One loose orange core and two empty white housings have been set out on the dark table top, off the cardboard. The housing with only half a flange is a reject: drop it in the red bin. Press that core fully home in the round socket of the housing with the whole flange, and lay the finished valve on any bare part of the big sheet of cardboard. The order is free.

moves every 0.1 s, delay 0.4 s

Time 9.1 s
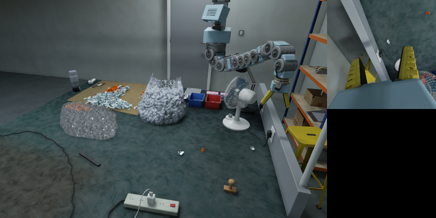C527 R650619493499600499406499535092e643562550

hold
R500497500
R500493500e500494500
R500488500e500488500
R500483500e500482500
R500478500e499477500
R500475499e498473500
R500476500e499475500
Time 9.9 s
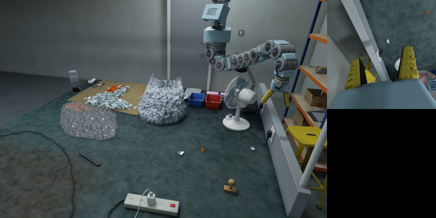C527 R650617493499600499406499535092e643561550

R500479500e500479500
R500482501e500482499
R500483500e500483500
R500483500e500483500
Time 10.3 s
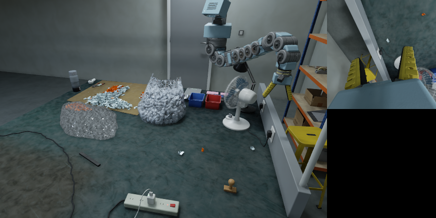C527 R650606493499600498406499535092e643551550

R500481500e500481500
R500480500e500480500
R500480500e500479500
R500481500e500481500
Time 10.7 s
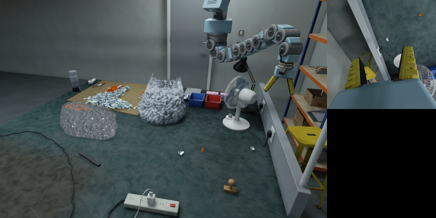C527 R650598493499600499406499535092e643542550

R500482500e500482500
R500481500e500481500
R500480500e500480500
R500481500e500481500
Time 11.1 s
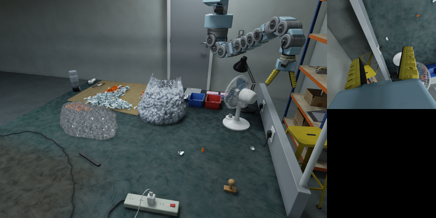C527 R650588493499600499406499535092e643531550

R500483500e501483500
R500485500e502487500
R500491500e502492500
hold
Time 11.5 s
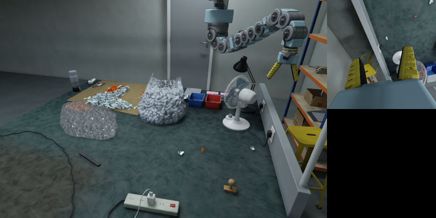C527 R650579493499600499406499535092e643522550

R500498500
hold
hold
hold
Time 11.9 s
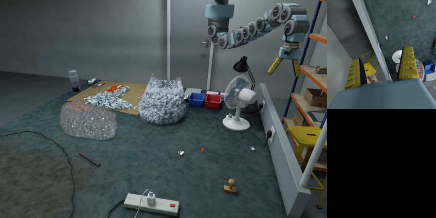C527 R650576493499600499406499535092e643519549

R499513498500505500460
R497527495500512500460
R496536494500518500460
R495540492499523500466
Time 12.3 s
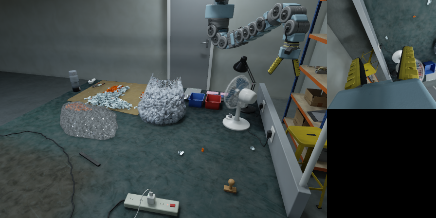C527 R650575493499600499406499535092e643518550

R495545493499527499500
R495545495499530499500
R496543496498532500500
R497541496498532500500
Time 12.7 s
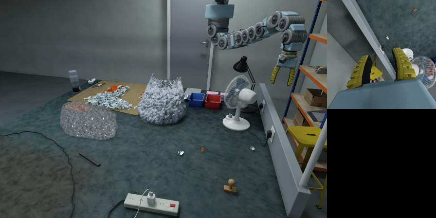C527 R648590491498600499419499558042e643529547

R497539498497532499500
R498537498497532498500
R498538501497532498500
R497536501497532498500
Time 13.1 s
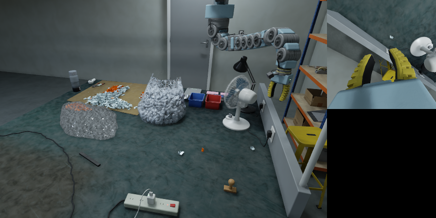C527 R646610489498600499455500589041e642542546

R499537504497532498500
R498536504497532498500
R499536504496531497500
R498536505496531497500
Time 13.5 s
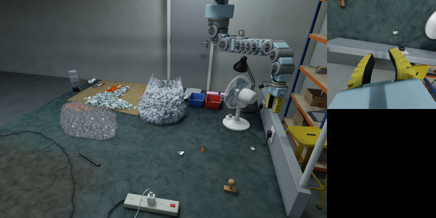C527 R645624489500600496496504600041e642551547

R499537508497531497500
R499538510497531496500
R500539512496531495500
R500541514496531495500
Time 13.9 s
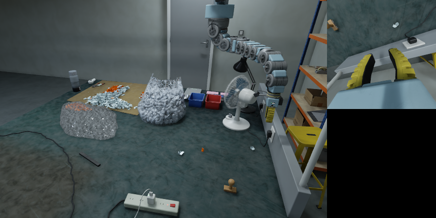C527 R645642491501600492549507587041e643562551

R501543517496530495500
R502544519496528495500
R502545523497522495500
R502543525497516496500
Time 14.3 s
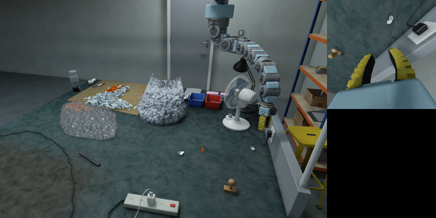C527 R644658495502599487580506559041e643568555

R502538524497508497500
R503534524497502499500
R502527520
R503521517499500499500
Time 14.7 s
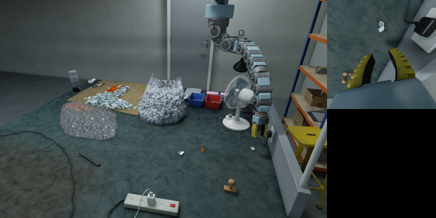C527 R645678504503598482597501525041e644577560

R501511508499500499500
R500503503
hold
hold
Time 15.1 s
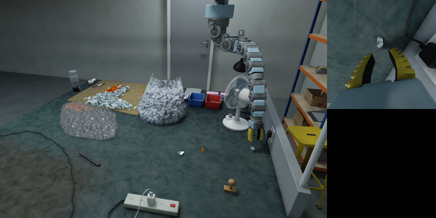C527 R646692514504598478598501520041e645583563

R500511501497500499500e500511503
R499522501493500498500e498518505
R498526504494500499500e500521505
R497523502496500500500e502522506
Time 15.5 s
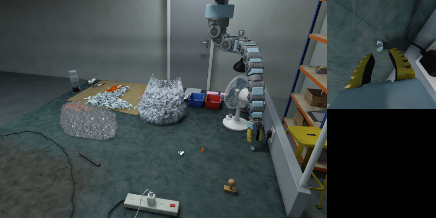C527 R646693515505597478598500520041e644584563

R498519502e502520505
R499514502
R500508500
hold
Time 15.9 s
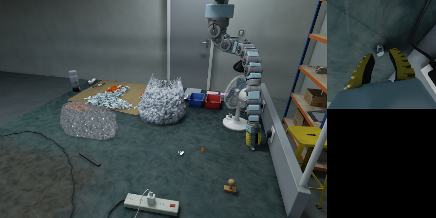C527 R646703516506595470598500520041e645593565

hold
R501500500
hold
R500500500500500500460
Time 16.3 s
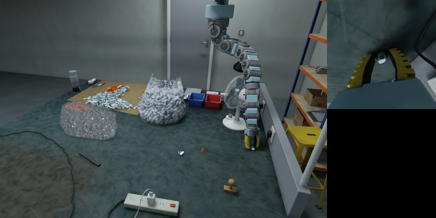C527 R645708516506595470598500520041e645598566

hold
hold
hold
hold
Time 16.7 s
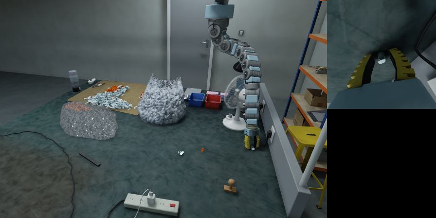C527 R646708516506595470598500520041e645598566

hold
hold
hold
hold
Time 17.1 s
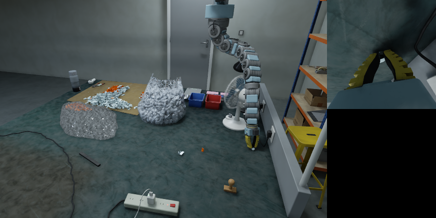C527 R646707516506595470598500520008e645597566

hold
R500498500e502500502
R500494499500500500534e503498504
R501493496e502498503
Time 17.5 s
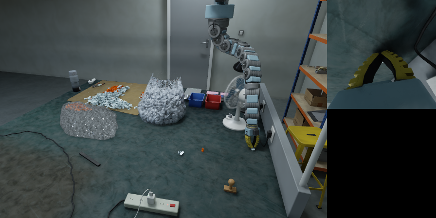C527 R646707516506595470598500520000e645597566

R501494495
R501497496
R500499499
hold
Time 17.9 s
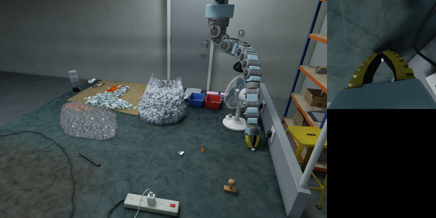C527 R646705515506595470598500520024e645597567

hold
hold
R500503497498502500500
R499505494497503499500
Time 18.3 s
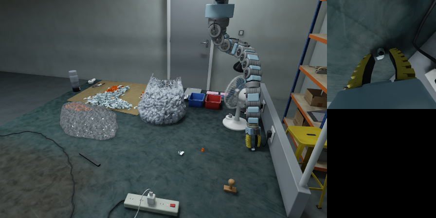C527 R646704514506595470598500520041e645596567

R499507495498502499500
R499507497499501500500
R500506499
R500503500
hold
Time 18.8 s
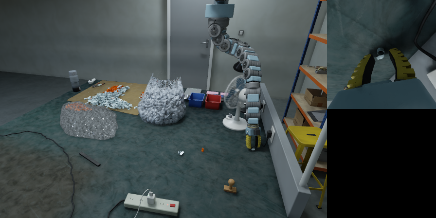C527 R646705513506594467598500518041e646598567

R500500500
hold
R500500500500500500460
hold
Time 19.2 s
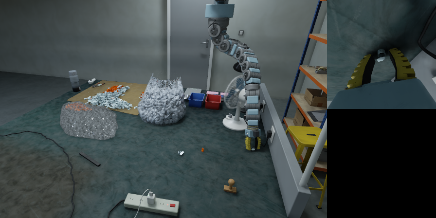C527 R646708512506594467599500517041e645601567

hold
hold
R500501500
hold
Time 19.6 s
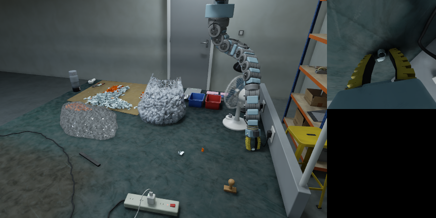C527 R646708512506594467599500517034e645601567

hold
hold
R499489500
R499475499
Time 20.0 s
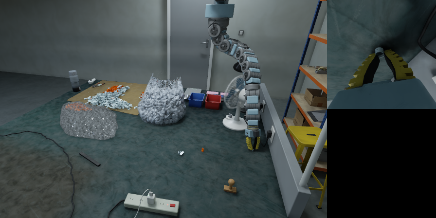C527 R646708512506594466599500517013e645600567

R501465495499500499500
R500461491498500499500e496467502
R495462478496501499500e494476500
R490467468495501499500e487479488
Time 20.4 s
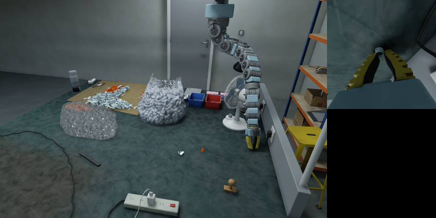C527 R645702512506594466599500517013e645594566

R487467462494501499500e484479483
R486467463494502498500e485483487
R484469467494502498500e485486490
R484471469494501499500e482480486
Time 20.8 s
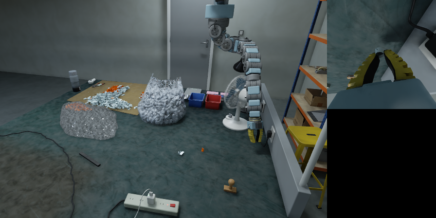C527 R644688505507592462599499516013e643584566

R487475473495501499500
R491479477497501499500
R495490489
R498496496499501500500
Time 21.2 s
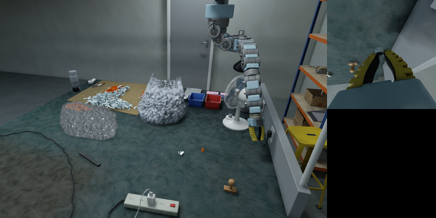C527 R637674490508588454599498514013e636577560

hold
hold
hold
B500497502
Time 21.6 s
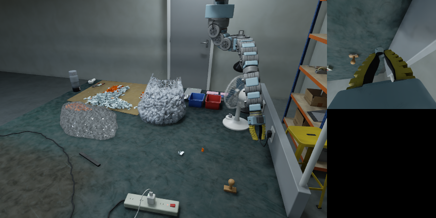C527 R633667482508587451599498513013e632572556

B500492505
B500485508
B500479511
B499474514
B499468517
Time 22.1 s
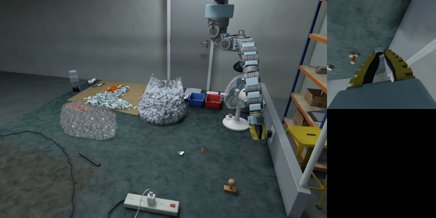C527 R634666482508586450599498513013e632572556

B499463520
B497458523
B496453526
B496448528
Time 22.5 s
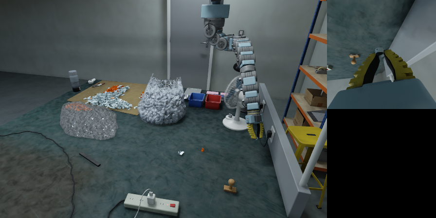C527 R632666486510586451599498517013e628572560

B494444530
B492441532
B490438534
B488435535
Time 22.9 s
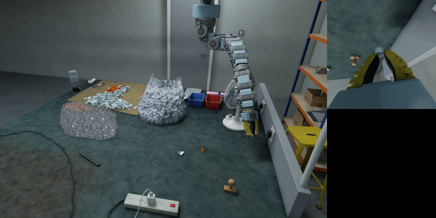C527 R628666495513586451597498524013e620572568

B486433536
B483432537
B481432537
B480432537
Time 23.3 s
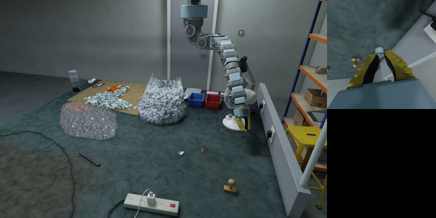C527 R623666509518586453594498534013e607572579

B478433537
B475434538
B474436537
B473438536
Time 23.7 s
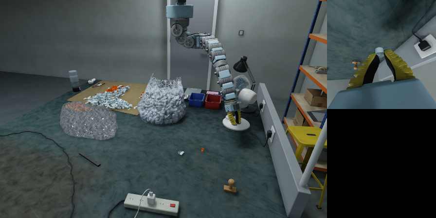C527 R615667527524586455590498544013e591572595

B472442534
B472445533
B473449531
B473453529
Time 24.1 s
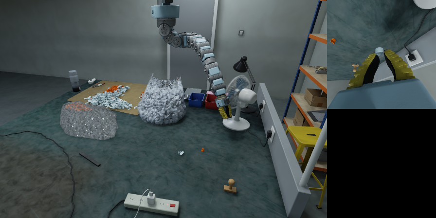C527 R606667548529586458584498554013e575572612

B474457527
B476462525
B478467522
B480471519
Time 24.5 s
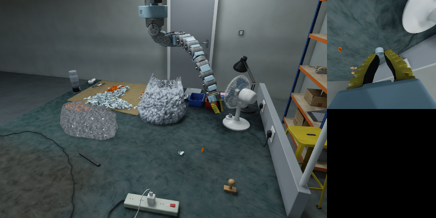C527 R598667568533586462578498562013e559572628

B483476516
B486481513
B489486510
B492490507
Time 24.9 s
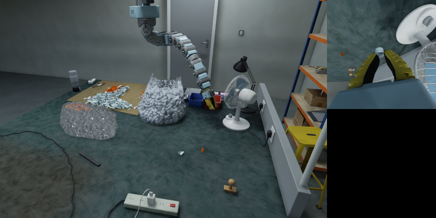C527 R590666585536586464573498569013e545572644

B496495504
hold
hold
hold
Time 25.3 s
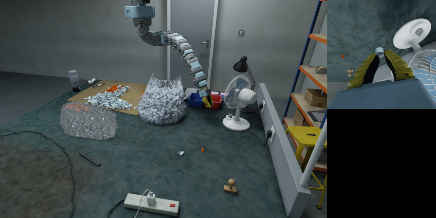C527 R587667592537586465571498571013e541572649

hold
hold
R506503512500498500500
R512507525499495499500
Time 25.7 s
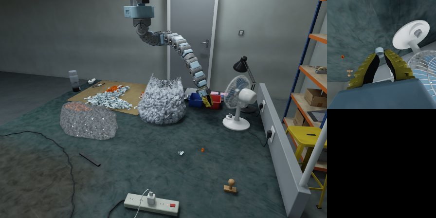C527 R587666592537586466570498571013e540572650

R518511536499494499500e509504520
R519514540499493499500e510508525
R522514544499492499500e512513530
R522513544499491500500e513514533
R523513549500491500500
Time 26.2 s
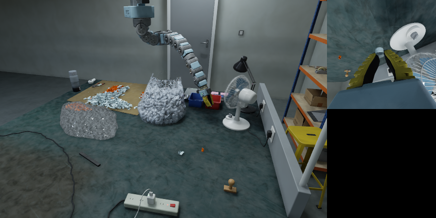C527 R590668598539586466568498574013e541571651

R523511548500491500500
R522509549500491501500
R520508550500490501500
R519506550500490500500
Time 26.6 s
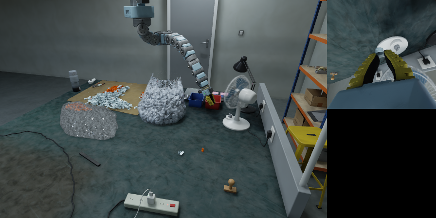C527 R600674617543585470558499581013e547576665

R517504551500491499500
R515502552500491499500
R513501553499490499500
R510500553499490499500
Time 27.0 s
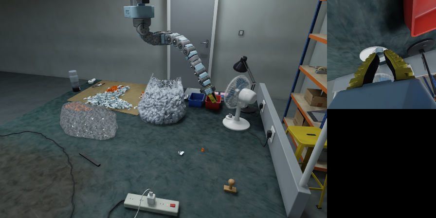C527 R611679641547585477544500590012e554580681

R507501551500491499500
R505509543500493500500
R503520531500495500500e499522526
R501527516500497499500e499529515
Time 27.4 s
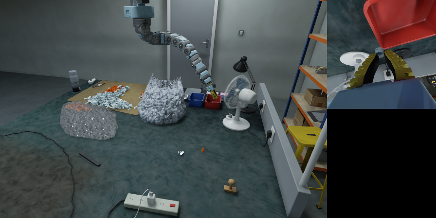C527 R617679662551585483532500595012e555581694

R499531504e497535508
R499527499
R499520499500500500531
R500510500
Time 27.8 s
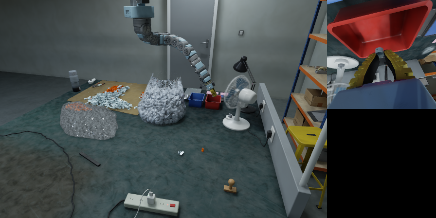C527 R620684680553584489522500598012e555586708

hold
hold
hold
hold
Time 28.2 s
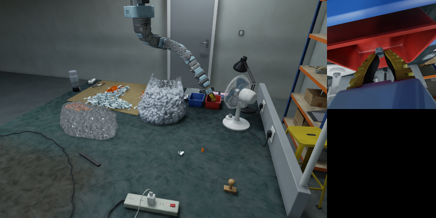C527 R620696682553584489520500598016e554599710

hold
hold
hold
hold
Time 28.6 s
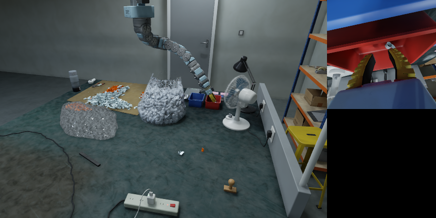C527 R620696682553584489520500598039e554599710

hold
hold
R500487499
R500474499500501500500
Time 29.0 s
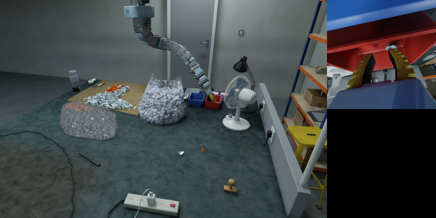C527 R620696682553584489520500598039e554599710

R500471498502503500500e502468494
R500473495503506500500e501471493
R497476491503508500500
R495478483506512499500
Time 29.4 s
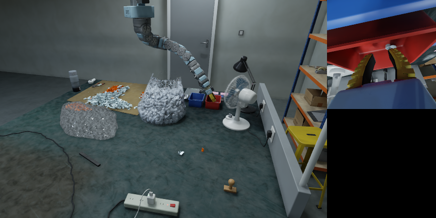C527 R620692681553584489521500598039e554593710

R491481471509519499500
R489484461511524498481
R488489455512527497500
R484495451513529497500
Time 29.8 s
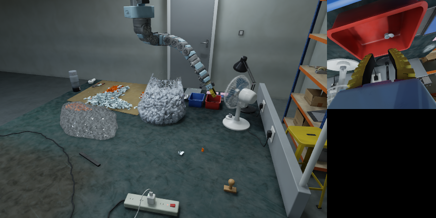C527 R619682680553584488528496596039e554584707

R483496450513530497500
R485496454511528497500
R488495462509522497500
R489496469508519497500
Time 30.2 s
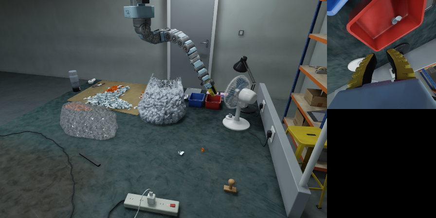C527 R613675662551584483562478575021e552572685

R490496472508518497500
R490495473507517498500
R489494473507516498500e493496486
R490494474507516497500e489503496
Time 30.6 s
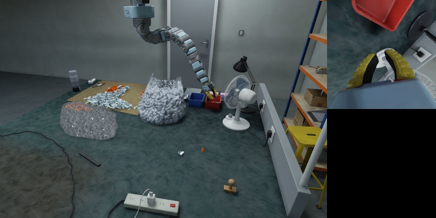C527 R606673643547585477584464541021e549569671

R482489467509523496500e484498493
R476480448512532495500e482491484
R471481442513537494500e482489475
R470482444514537493500e482488470
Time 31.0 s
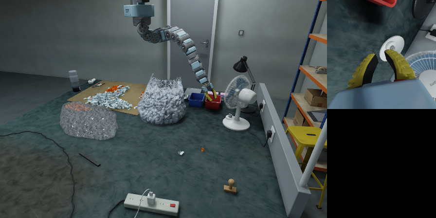C527 R604672633546585475589458520021e548569667

R474480449512535493500e485486472
R477481456511531493500e486487475
R478481459510530492500e487490479
R477480459510530493500e488489481
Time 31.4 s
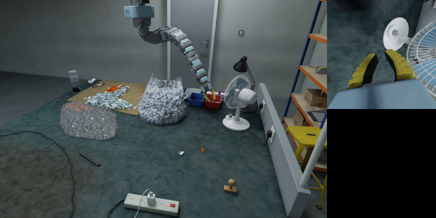C527 R594665615542586471584451475021e540565657

R478479460510530492500e489490482
R477478460509530492500e490491485
R477478462508529492500
R479478464508527492500
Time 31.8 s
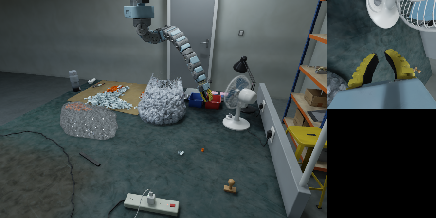C527 R584658597537587467559450437021e535560649

R481481468507525492500
R483483472506522493500
R488489481504515495500e497504498
R495495492
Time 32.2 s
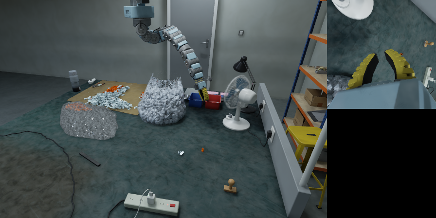C527 R572647578532587463512458410021e529556641

R500499499500501500500
hold
hold
B501501499
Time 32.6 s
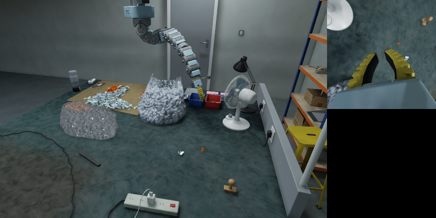C527 R566640567530588462484465408021e527556639

B504505495
B509511490
B513517486
B517522481
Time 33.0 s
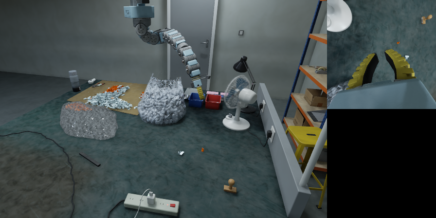C527 R566640567529588462483465408021e528557639

B521527476
B524533472
B527539468
B529544465
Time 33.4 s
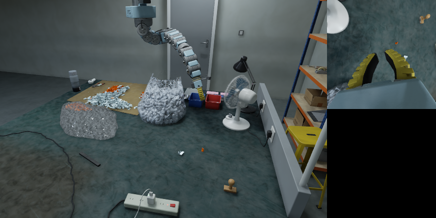C527 R567640561528588461480465408021e531557633

B530548462
B531552459
R500500500 B531557457
B530560455
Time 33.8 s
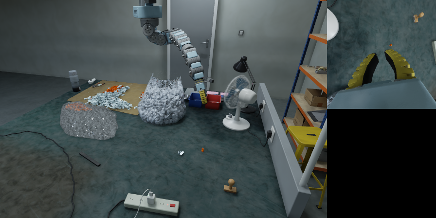C527 R568640548525588459473465410021e538557623

B529562454
B527564454
B525565454
B522565454
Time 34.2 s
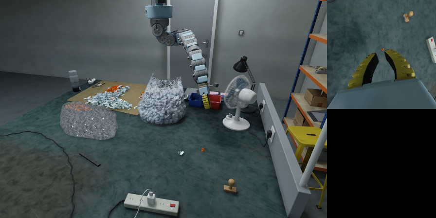C527 R569640526519588456460465415021e552557602

B519564455
B516562457
B513560459
B511556462
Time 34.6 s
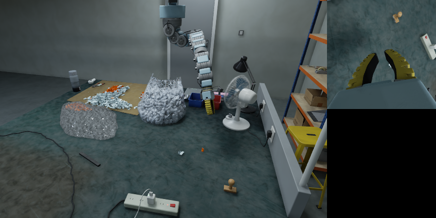C527 R570640509513588454450465421021e560557590

B508551465
B505546468
B504540472
B503534476
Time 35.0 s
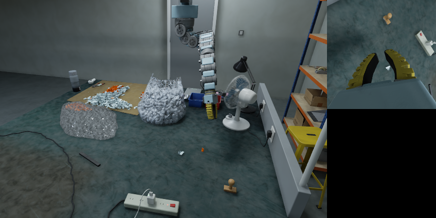C527 R569640496507588452440465428021e571557577

B502528481
B501521485
B500514490
B500507495
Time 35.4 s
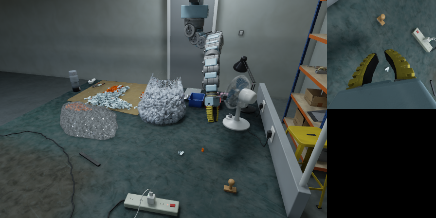C527 R567640488501588452432465435021e579557568

hold
hold
hold
hold
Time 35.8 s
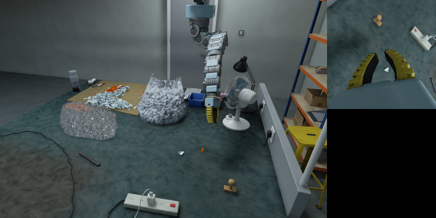C527 R566640486499588452430465438021e580557566

hold
R500503500e500503500
R500509500e500509500
R500514500e500515500
R500519500e500519500
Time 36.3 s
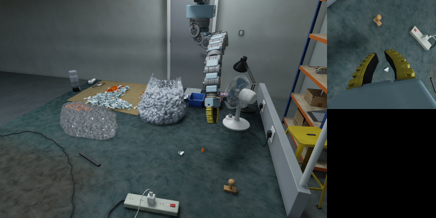C527 R566640486499588452429465438021e581557566

R500523500e500522500
R500527500e499524499
R500526500e499523499
R500521500e500521500
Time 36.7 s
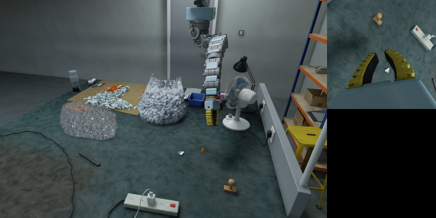C527 R566646486499588452429465438021e581563566

R500520500e500520501
R500521500e500521500
R499521500e500521500
R499517500e500518500
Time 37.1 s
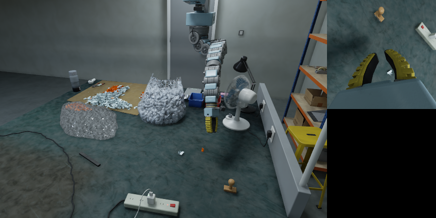C527 R566656486499588452430465438021e580571565

R500514500e500515501
R500517500e500517501
R500520500e500519500
R500517500e500517500
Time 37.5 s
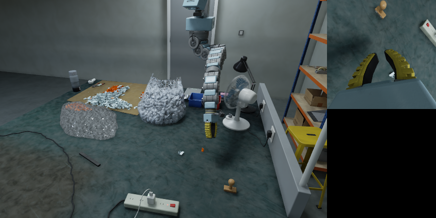C527 R566666486499588452429465438021e580582566

R500517500e500517501
R500519500e500519500
R500519500e500519500
R500518500e500519500
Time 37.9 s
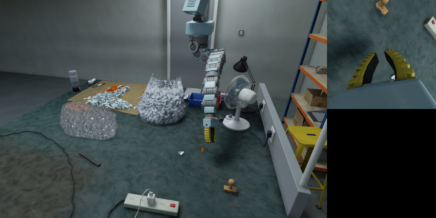C527 R566674486499588452430465438021e580590566

R500518500e500519501
R500517500e500519500
R500513500e501516502
R501507500e501508501
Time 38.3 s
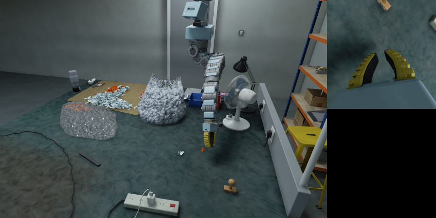C527 R566681486499588452429465438021e580596566

Re501503500
R500500499
hold
hold
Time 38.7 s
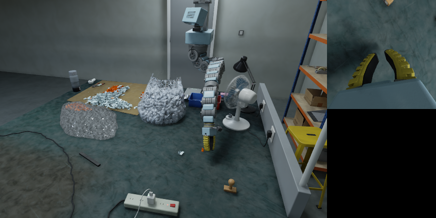C527 R566688486499588452430465438021e581605566

hold
R498502509504502499500e498495501
R496503518508503498500e492487500
R496502521510504498500e495490499
R495503521512505498500e502501500
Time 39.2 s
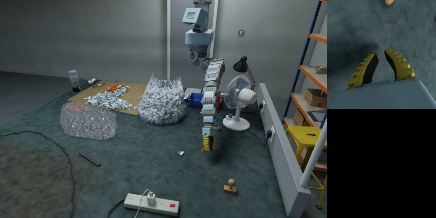C527 R566688486499588452429465438021e581605566

R496505522514506498500e506509498
R495504522514507498500e503508495
R497504521515507498500e501506493
R496506520515507499500
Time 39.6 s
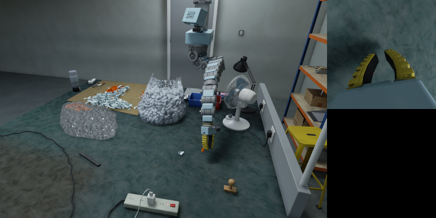C527 R565689493499593462425474439021e579602566

R495507520513506499500
R497507519511505499500
R497509517510504499500
R497510513508503500500
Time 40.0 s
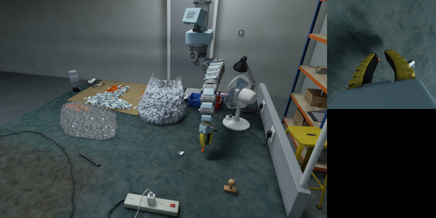C527 R563690502500598479419488442021e580604565

R498506507504502500500
hold
hold
hold
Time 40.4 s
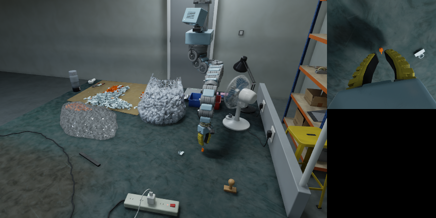C527 R562694511500600498415499448021e579608562

R500510501
R500519501501501500500
R499520501
R500516499
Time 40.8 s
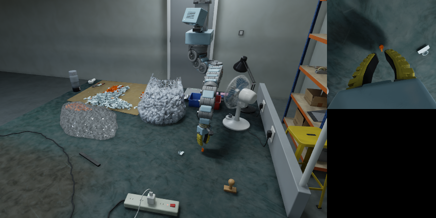C527 R561695512500600500414500449021e579608562

R500513500499500500500
R500511500
R500507500
R500503501
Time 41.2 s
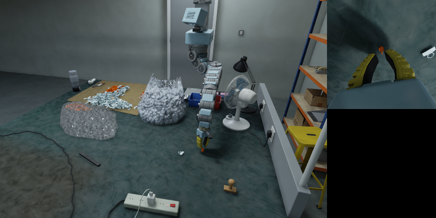C527 R561701512500600501413501450021e578612561

R500501501
R500501501500500500479
hold
R500500500
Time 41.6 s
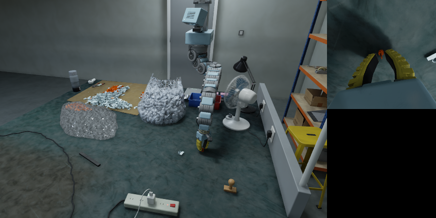C527 R561706512500600500413500450021e577615560

hold
hold
hold
R499491500
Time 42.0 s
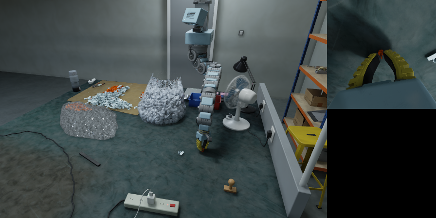C527 R561706512500600500413500450005e577615560

R495482500500499501500
R486481497501496503500
R475486495503493507500
R468491494503490509500
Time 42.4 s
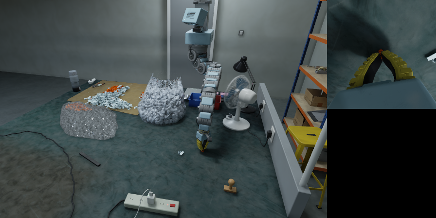C527 R561705512500600500413500450000e577614561

R468496495503488510500
R467497494503487510500
R468498495503487511500
R468499495502487510500
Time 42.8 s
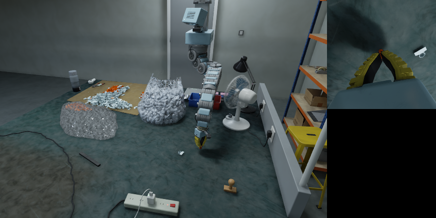C527 R553698511493600502418496443000e575614560

R470500495502488509500
R470502495502491508500
R473504495502493506500
R479507496501496503500
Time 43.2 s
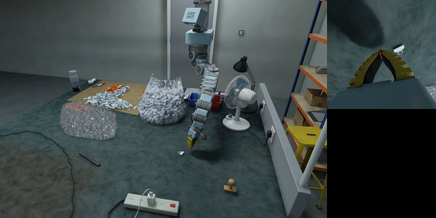C527 R539697509477597504432487428000e572621558

R485508497
R493505499
hold
hold
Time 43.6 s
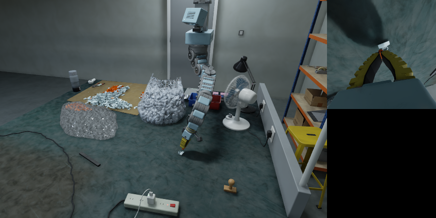C527 R527698507467594504443484419000e567625557

hold
R500503499
R501505498
R501505499
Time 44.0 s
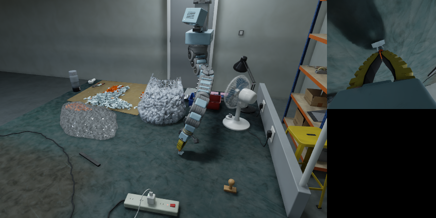C527 R523700506467594504444484419000e564626556

R500504500
R500503500
R501502500499500498500
R501502500499500495500
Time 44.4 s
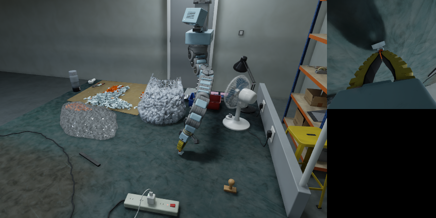C527 R524701506466594504444483419000e564627556

R500502500500500493500
R499501500500500491500
R499502501499500489500
R498502501499500488500
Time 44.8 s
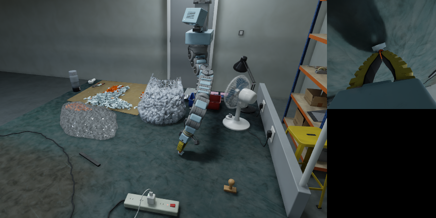C527 R524703506469595503444484419000e563626556

R498501500499500488500
R498500500499500488500
R499501501499500488500
hold
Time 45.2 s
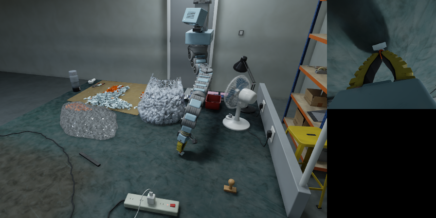C527 R524703506480598502442490419000e557621555

R499500501500500497500
hold
hold
hold
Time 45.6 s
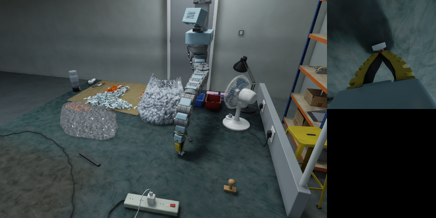C527 R523704506498600500441499419000e546617554

hold
R500503501
R500506501
R501508502
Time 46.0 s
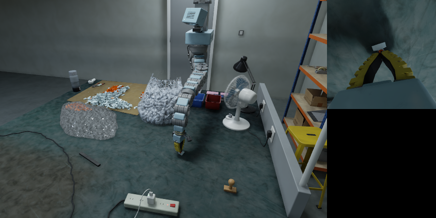C527 R523704506500600500441500419000e544617554

R502509503
R502511504
R502512505
R501513505
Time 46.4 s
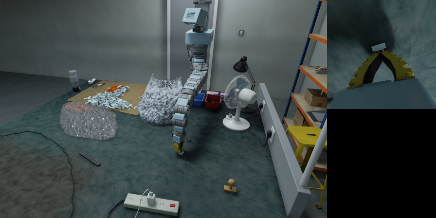C527 R523705506500600500441500419000e544618555

R501514506
R501514506
R502514506
R501514506
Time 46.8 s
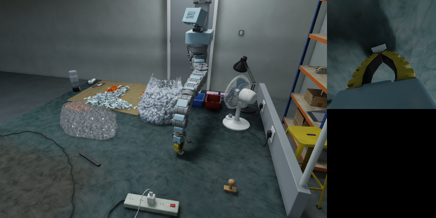C527 R523706506501600500441500419001e544618555

R501514506
R501514507
hold
hold
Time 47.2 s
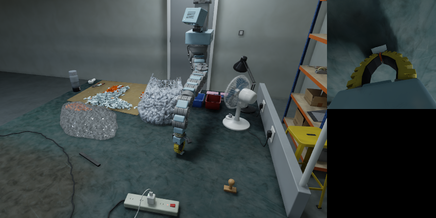C527 R523708506501600499441500419002e544619555

R501511506500500499500
R501509505499500497500
R501509505498500495500
R500509505498500495500
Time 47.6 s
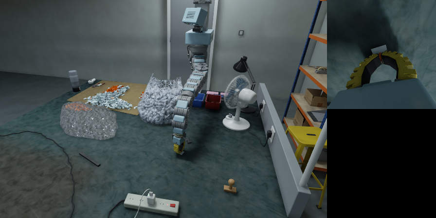C527 R523708506501600499441500419002e544619555

R500510506499500496500
R500511506499500496500
hold
hold
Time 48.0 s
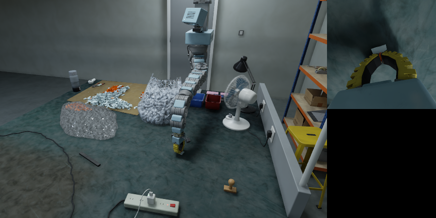C527 R523708506507600496441501419002e541617555

R500506505
R499502504
R499499503501500502500
R499497502502500503500
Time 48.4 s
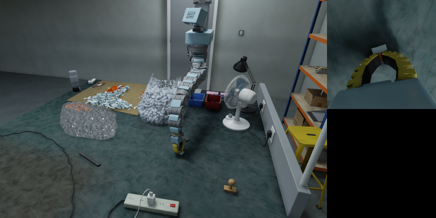C527 R523708506512599493441502419002e537616556

R499497501
R499497499501501502516
R499498499
hold
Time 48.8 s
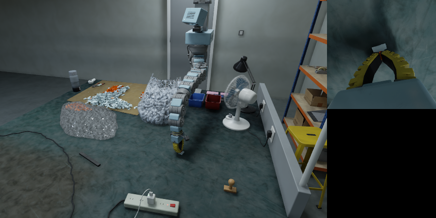C527 R523706507510599494441502419000e538614556

hold
hold
hold
R500495500502500502500
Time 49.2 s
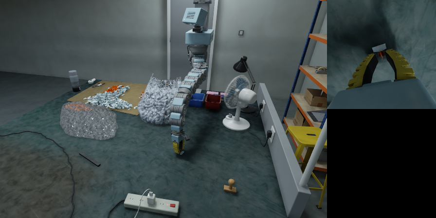C527 R523705506508600496441501419023e539614555

R500491500503500505500
R502491498502499505500
R503493497502503505486
R500496499502518503500
R501499500501534501481
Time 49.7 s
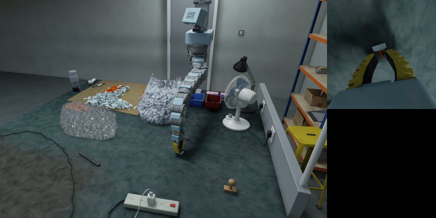C527 R522703507506600498441502419023e541613555

R500500500500541500500
R500500499500539500500
R500500499500524500500
R501501500
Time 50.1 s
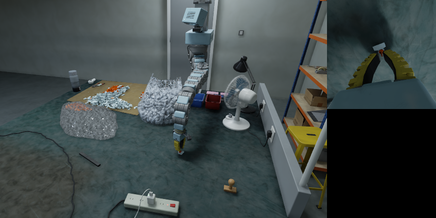C527 R523701506500600500432500427010e545614554

hold
hold
hold
R500503501
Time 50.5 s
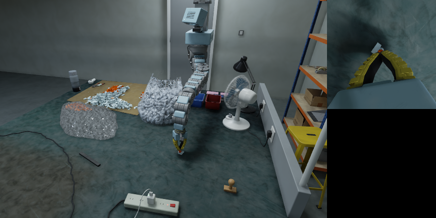C527 R523701506500600500404500472000e545617555

R500506501
R500507501
R500506501
R500506501
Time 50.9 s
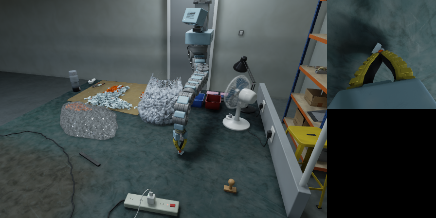C527 R523701506500600500404500471000e545617555

R500508502
R501509503
R501511504
R501512505
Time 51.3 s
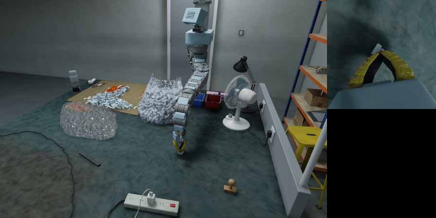C527 R523703506500600500404501471000e545619555

R501513506
R501514505
R501514506
hold
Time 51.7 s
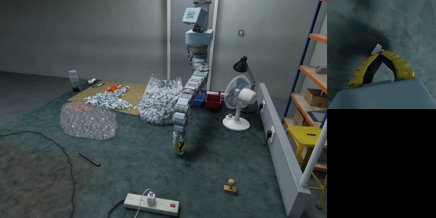C527 R523704506501600500404500471000e545619555

hold
hold
R501509505
R501504504
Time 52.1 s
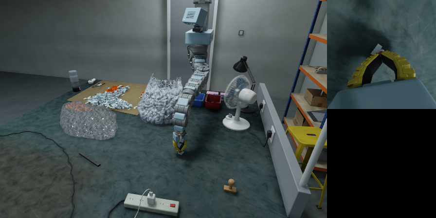C527 R523704506500600499404500471000e546619556

R500499502
R500495501
R499493499
R498492497500497500522
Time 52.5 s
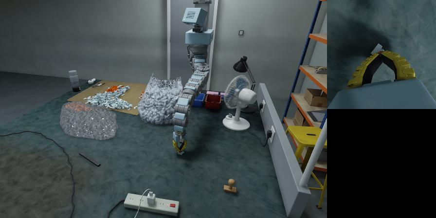C527 R523704506500600500404500471000e546618555

R498495499500482500500
R499499502500466500500
R499501502500459500500e498492498
R497500500500461500500
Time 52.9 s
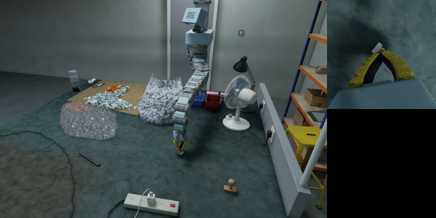C527 R523701506500600500404500471000e546617555

R498498500500476500500
hold
hold
R499501500
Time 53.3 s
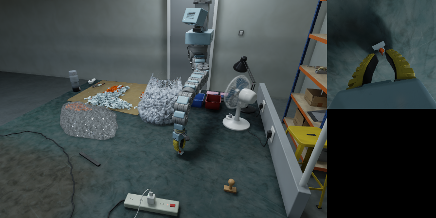C527 R523701507500600500431500428023e545615555

R499501500500501500500
R501504500500506500500
R502508500500511500500
R501511501500508500500
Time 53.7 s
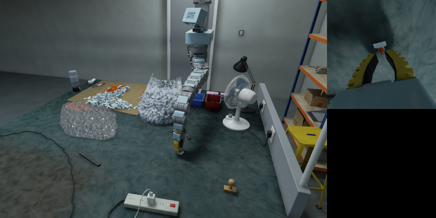C527 R522701507500600500441500419023e544613554

R500511500
R500507500
R500504500
hold
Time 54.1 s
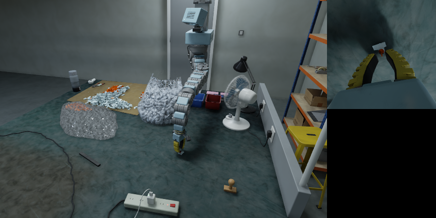C527 R523703507500600501433501426023e544616555

hold
R500500500500500500477
hold
R500500500
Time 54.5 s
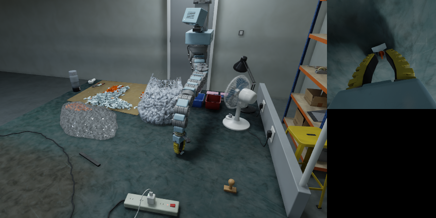C527 R523706507500600500433500426023e544619555

hold
hold
hold
hold
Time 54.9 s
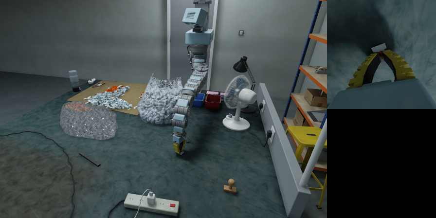C527 R523706507500600500433501426002e544619555

hold
R500487500
R499472500499500500500
R492462498497501501500
R482461497494503502500
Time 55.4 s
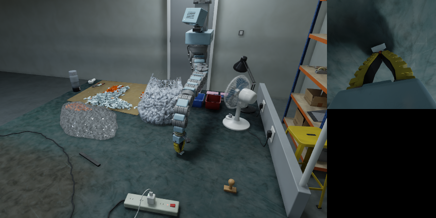C527 R523706507500600500433500426000e544619555

R467469495490505503500e491476513
R456480494487507505500e490499517
R450488495485507506500
R449491493484507507500
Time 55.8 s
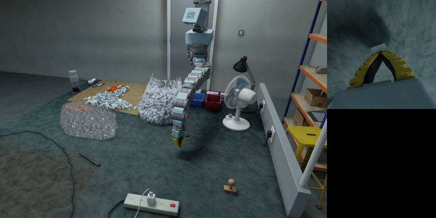C527 R520693506499600496432497427000e545608555

R449490491483507508500e487515517
R449489491483507508500e488514517
R451488494485507508500
R453484492486506507500
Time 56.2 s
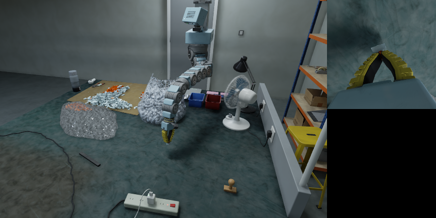C527 R501685504491597477426478437000e539603562

R460485495489505506500
R468487499493504505500
R481491499496502503500
R494497499
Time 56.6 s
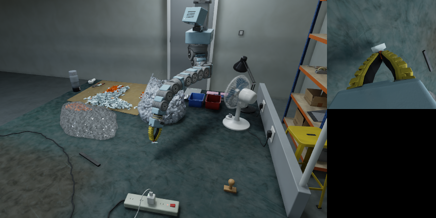C527 R478679501478588458424457452000e531606568

hold
hold
hold
R500499500
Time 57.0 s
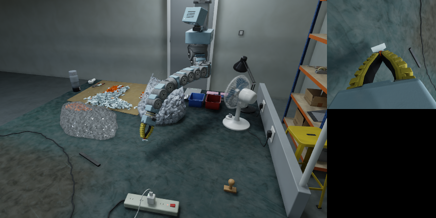C527 R467675500471582451424449459000e525606571

R500494500e500494500
R500486500e500486500
R500479500e500480500
R500475500e501477500
R500475500e500476499
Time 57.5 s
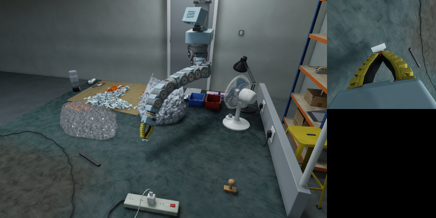C527 R467674500471582451424449459000e525606571

R500477500e500478500
R499481500e500481500
R500481500e499481499
R500479500e500479500
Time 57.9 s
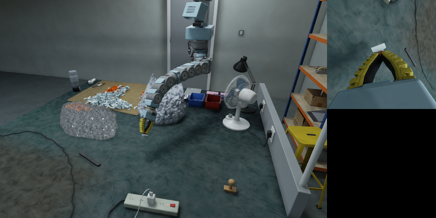C527 R467663500471582451424449459000e525595571

R500481500e500480500
R500487501e499483500
hold
R500499500
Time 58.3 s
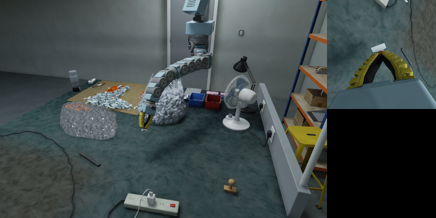C527 R467655500471582451424449459000e525588571

hold
hold
hold
hold
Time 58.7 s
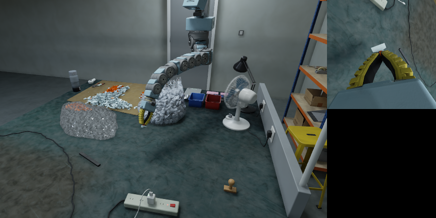C527 R467651500471582451424449459000e525581571

B500500498
B500501491
B500503480
B500505469
B500506459
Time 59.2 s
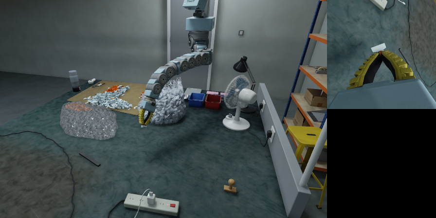C527 R467650500471582451424449459000e525581571

B499508450
B499509442
B499510435
B498511429
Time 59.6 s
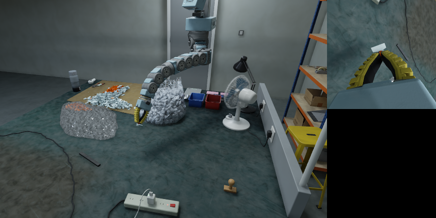C527 R457650507468582453422449464000e519581574

B497512426
B496512424
B496512423
B496511424
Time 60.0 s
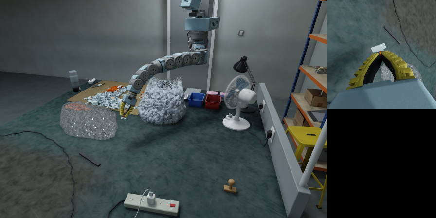C527 R429650530460582459417449478000e502581585

B495510427
B494509432
B494508437
B495507444
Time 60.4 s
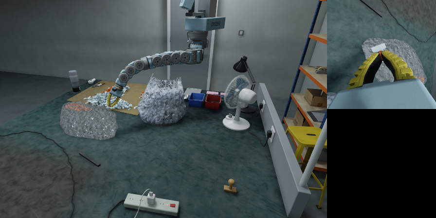C527 R396650575451582471414449501000e479581612

B495506453
B496505462
B497503472
B498501482
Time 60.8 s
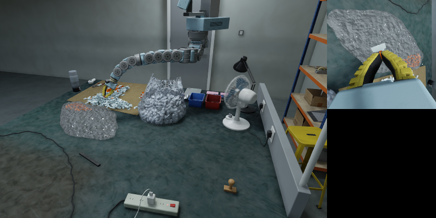C527 R381650612446582480416449517000e470581629

hold
hold
hold
hold
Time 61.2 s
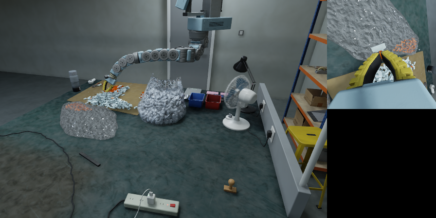C527 R375650637444582487418449527000e466581644

hold
hold
R505503512500501499500
R509506526500501497500
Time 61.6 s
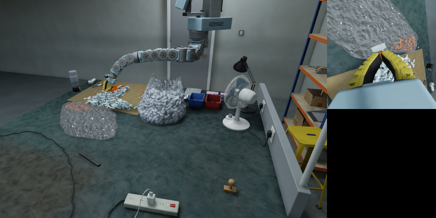C527 R374650640444582488419449528000e466581646

R513508536500502494500
R514508539500503493500
R516510544500504492500
R517511547500505490500
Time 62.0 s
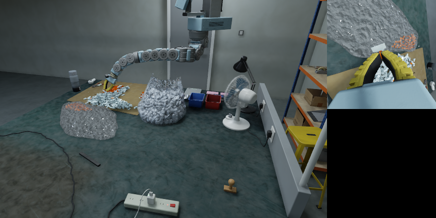C527 R376651644445583488418450529000e466581646

R517511549500505488500
R517511548500505488500
R518512548500506488500
R519512548501506487500
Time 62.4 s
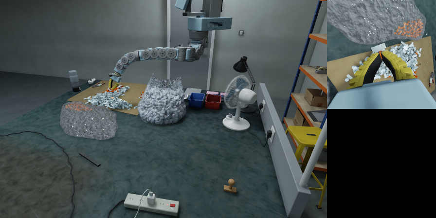C527 R383655662454588490415459533000e467580656

R518512548501507488500
R517513547501507488500
R518514547501506488500
R518515547501506489500
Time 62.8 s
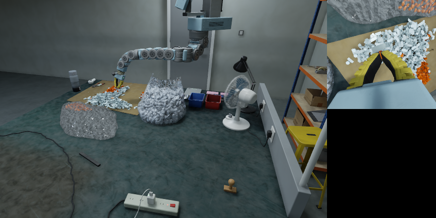C527 R392661686471596494412476542000e463583672

R519516546501507490500
R519517545501506491500
R519519544501506493500
R519521543501505495500
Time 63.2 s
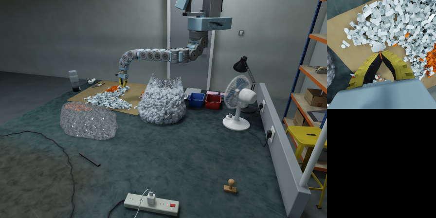C527 R400666704486599497414489549000e460586683

R517520540501504497500
R515519535501504500500
R513518527500503501500
R512517521500502500500
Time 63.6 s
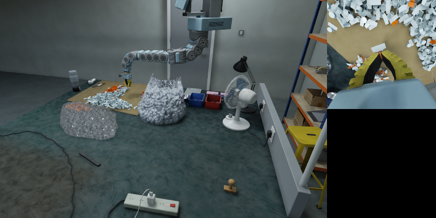C527 R409675724499600500418499557000e458592697

R506510512
R502503503
hold
hold
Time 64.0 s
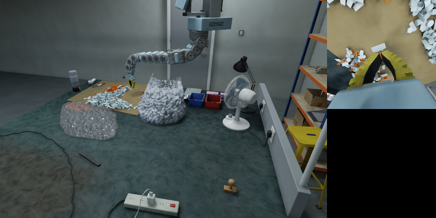C527 R415683738500600500421500561000e460598709

R500511500
R500523499
R501528501
R500527500
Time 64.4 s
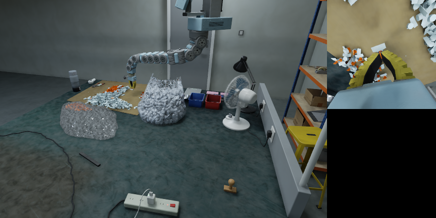C527 R416685740500600500421500562000e461600711

R500524499
R500521499
R500516501
R499512501
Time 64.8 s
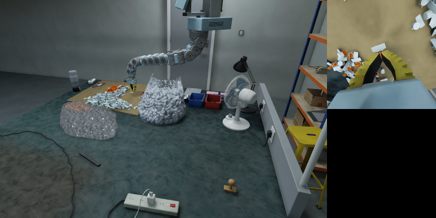C527 R416694740501600500421501562000e461606713

R499506500
R499502500500500501518
hold
hold
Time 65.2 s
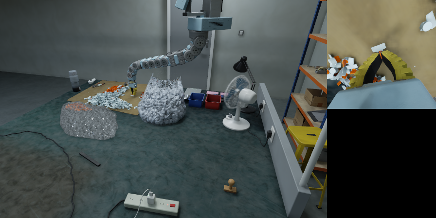C527 R417703740501600500421501562000e462613715

hold
hold
hold
R500490500
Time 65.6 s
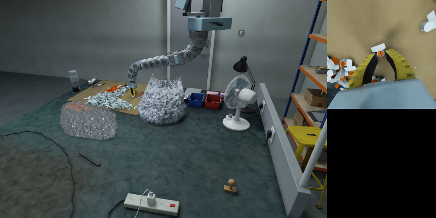C527 R417704740500600500421500562025e462615715

R499478500
R494469500501500501500e499481492
R491467503502500503540e502480491
R485468506503500508540
R477470508505500513540
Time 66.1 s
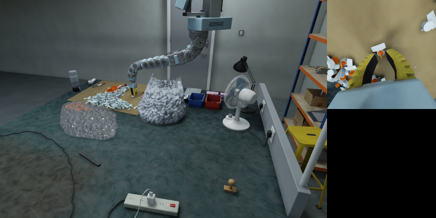C527 R417701740500600500421500562025e461610714

R474474509506500515540
R477479508505500514536
R478482509504500512500
R479484507504500509500
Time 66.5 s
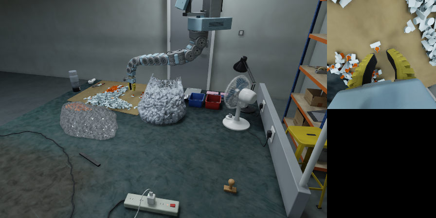C527 R412688742493600503422492562038e462603711

R487489504
R496496501501500502500
hold
hold
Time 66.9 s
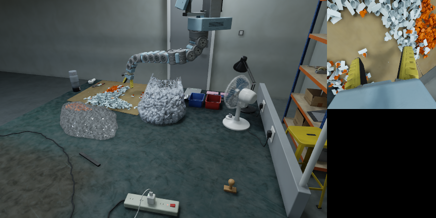C527 R400677746471595511426470560092e463597708

hold
hold
hold
hold
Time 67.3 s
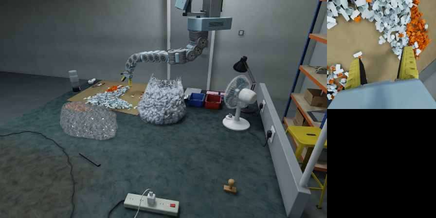C527 R398676747468594512427468560092e464596708

hold
hold
hold
hold
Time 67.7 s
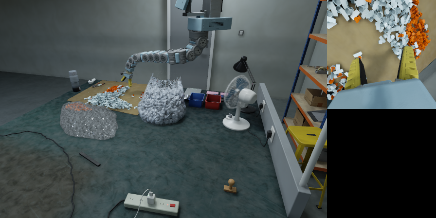C527 R398676747468594512427467560092e464596708

hold
hold
hold
hold
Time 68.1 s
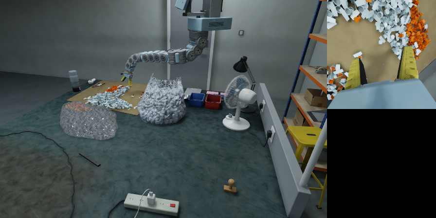C527 R398676747468594512427467560092e464596708

done
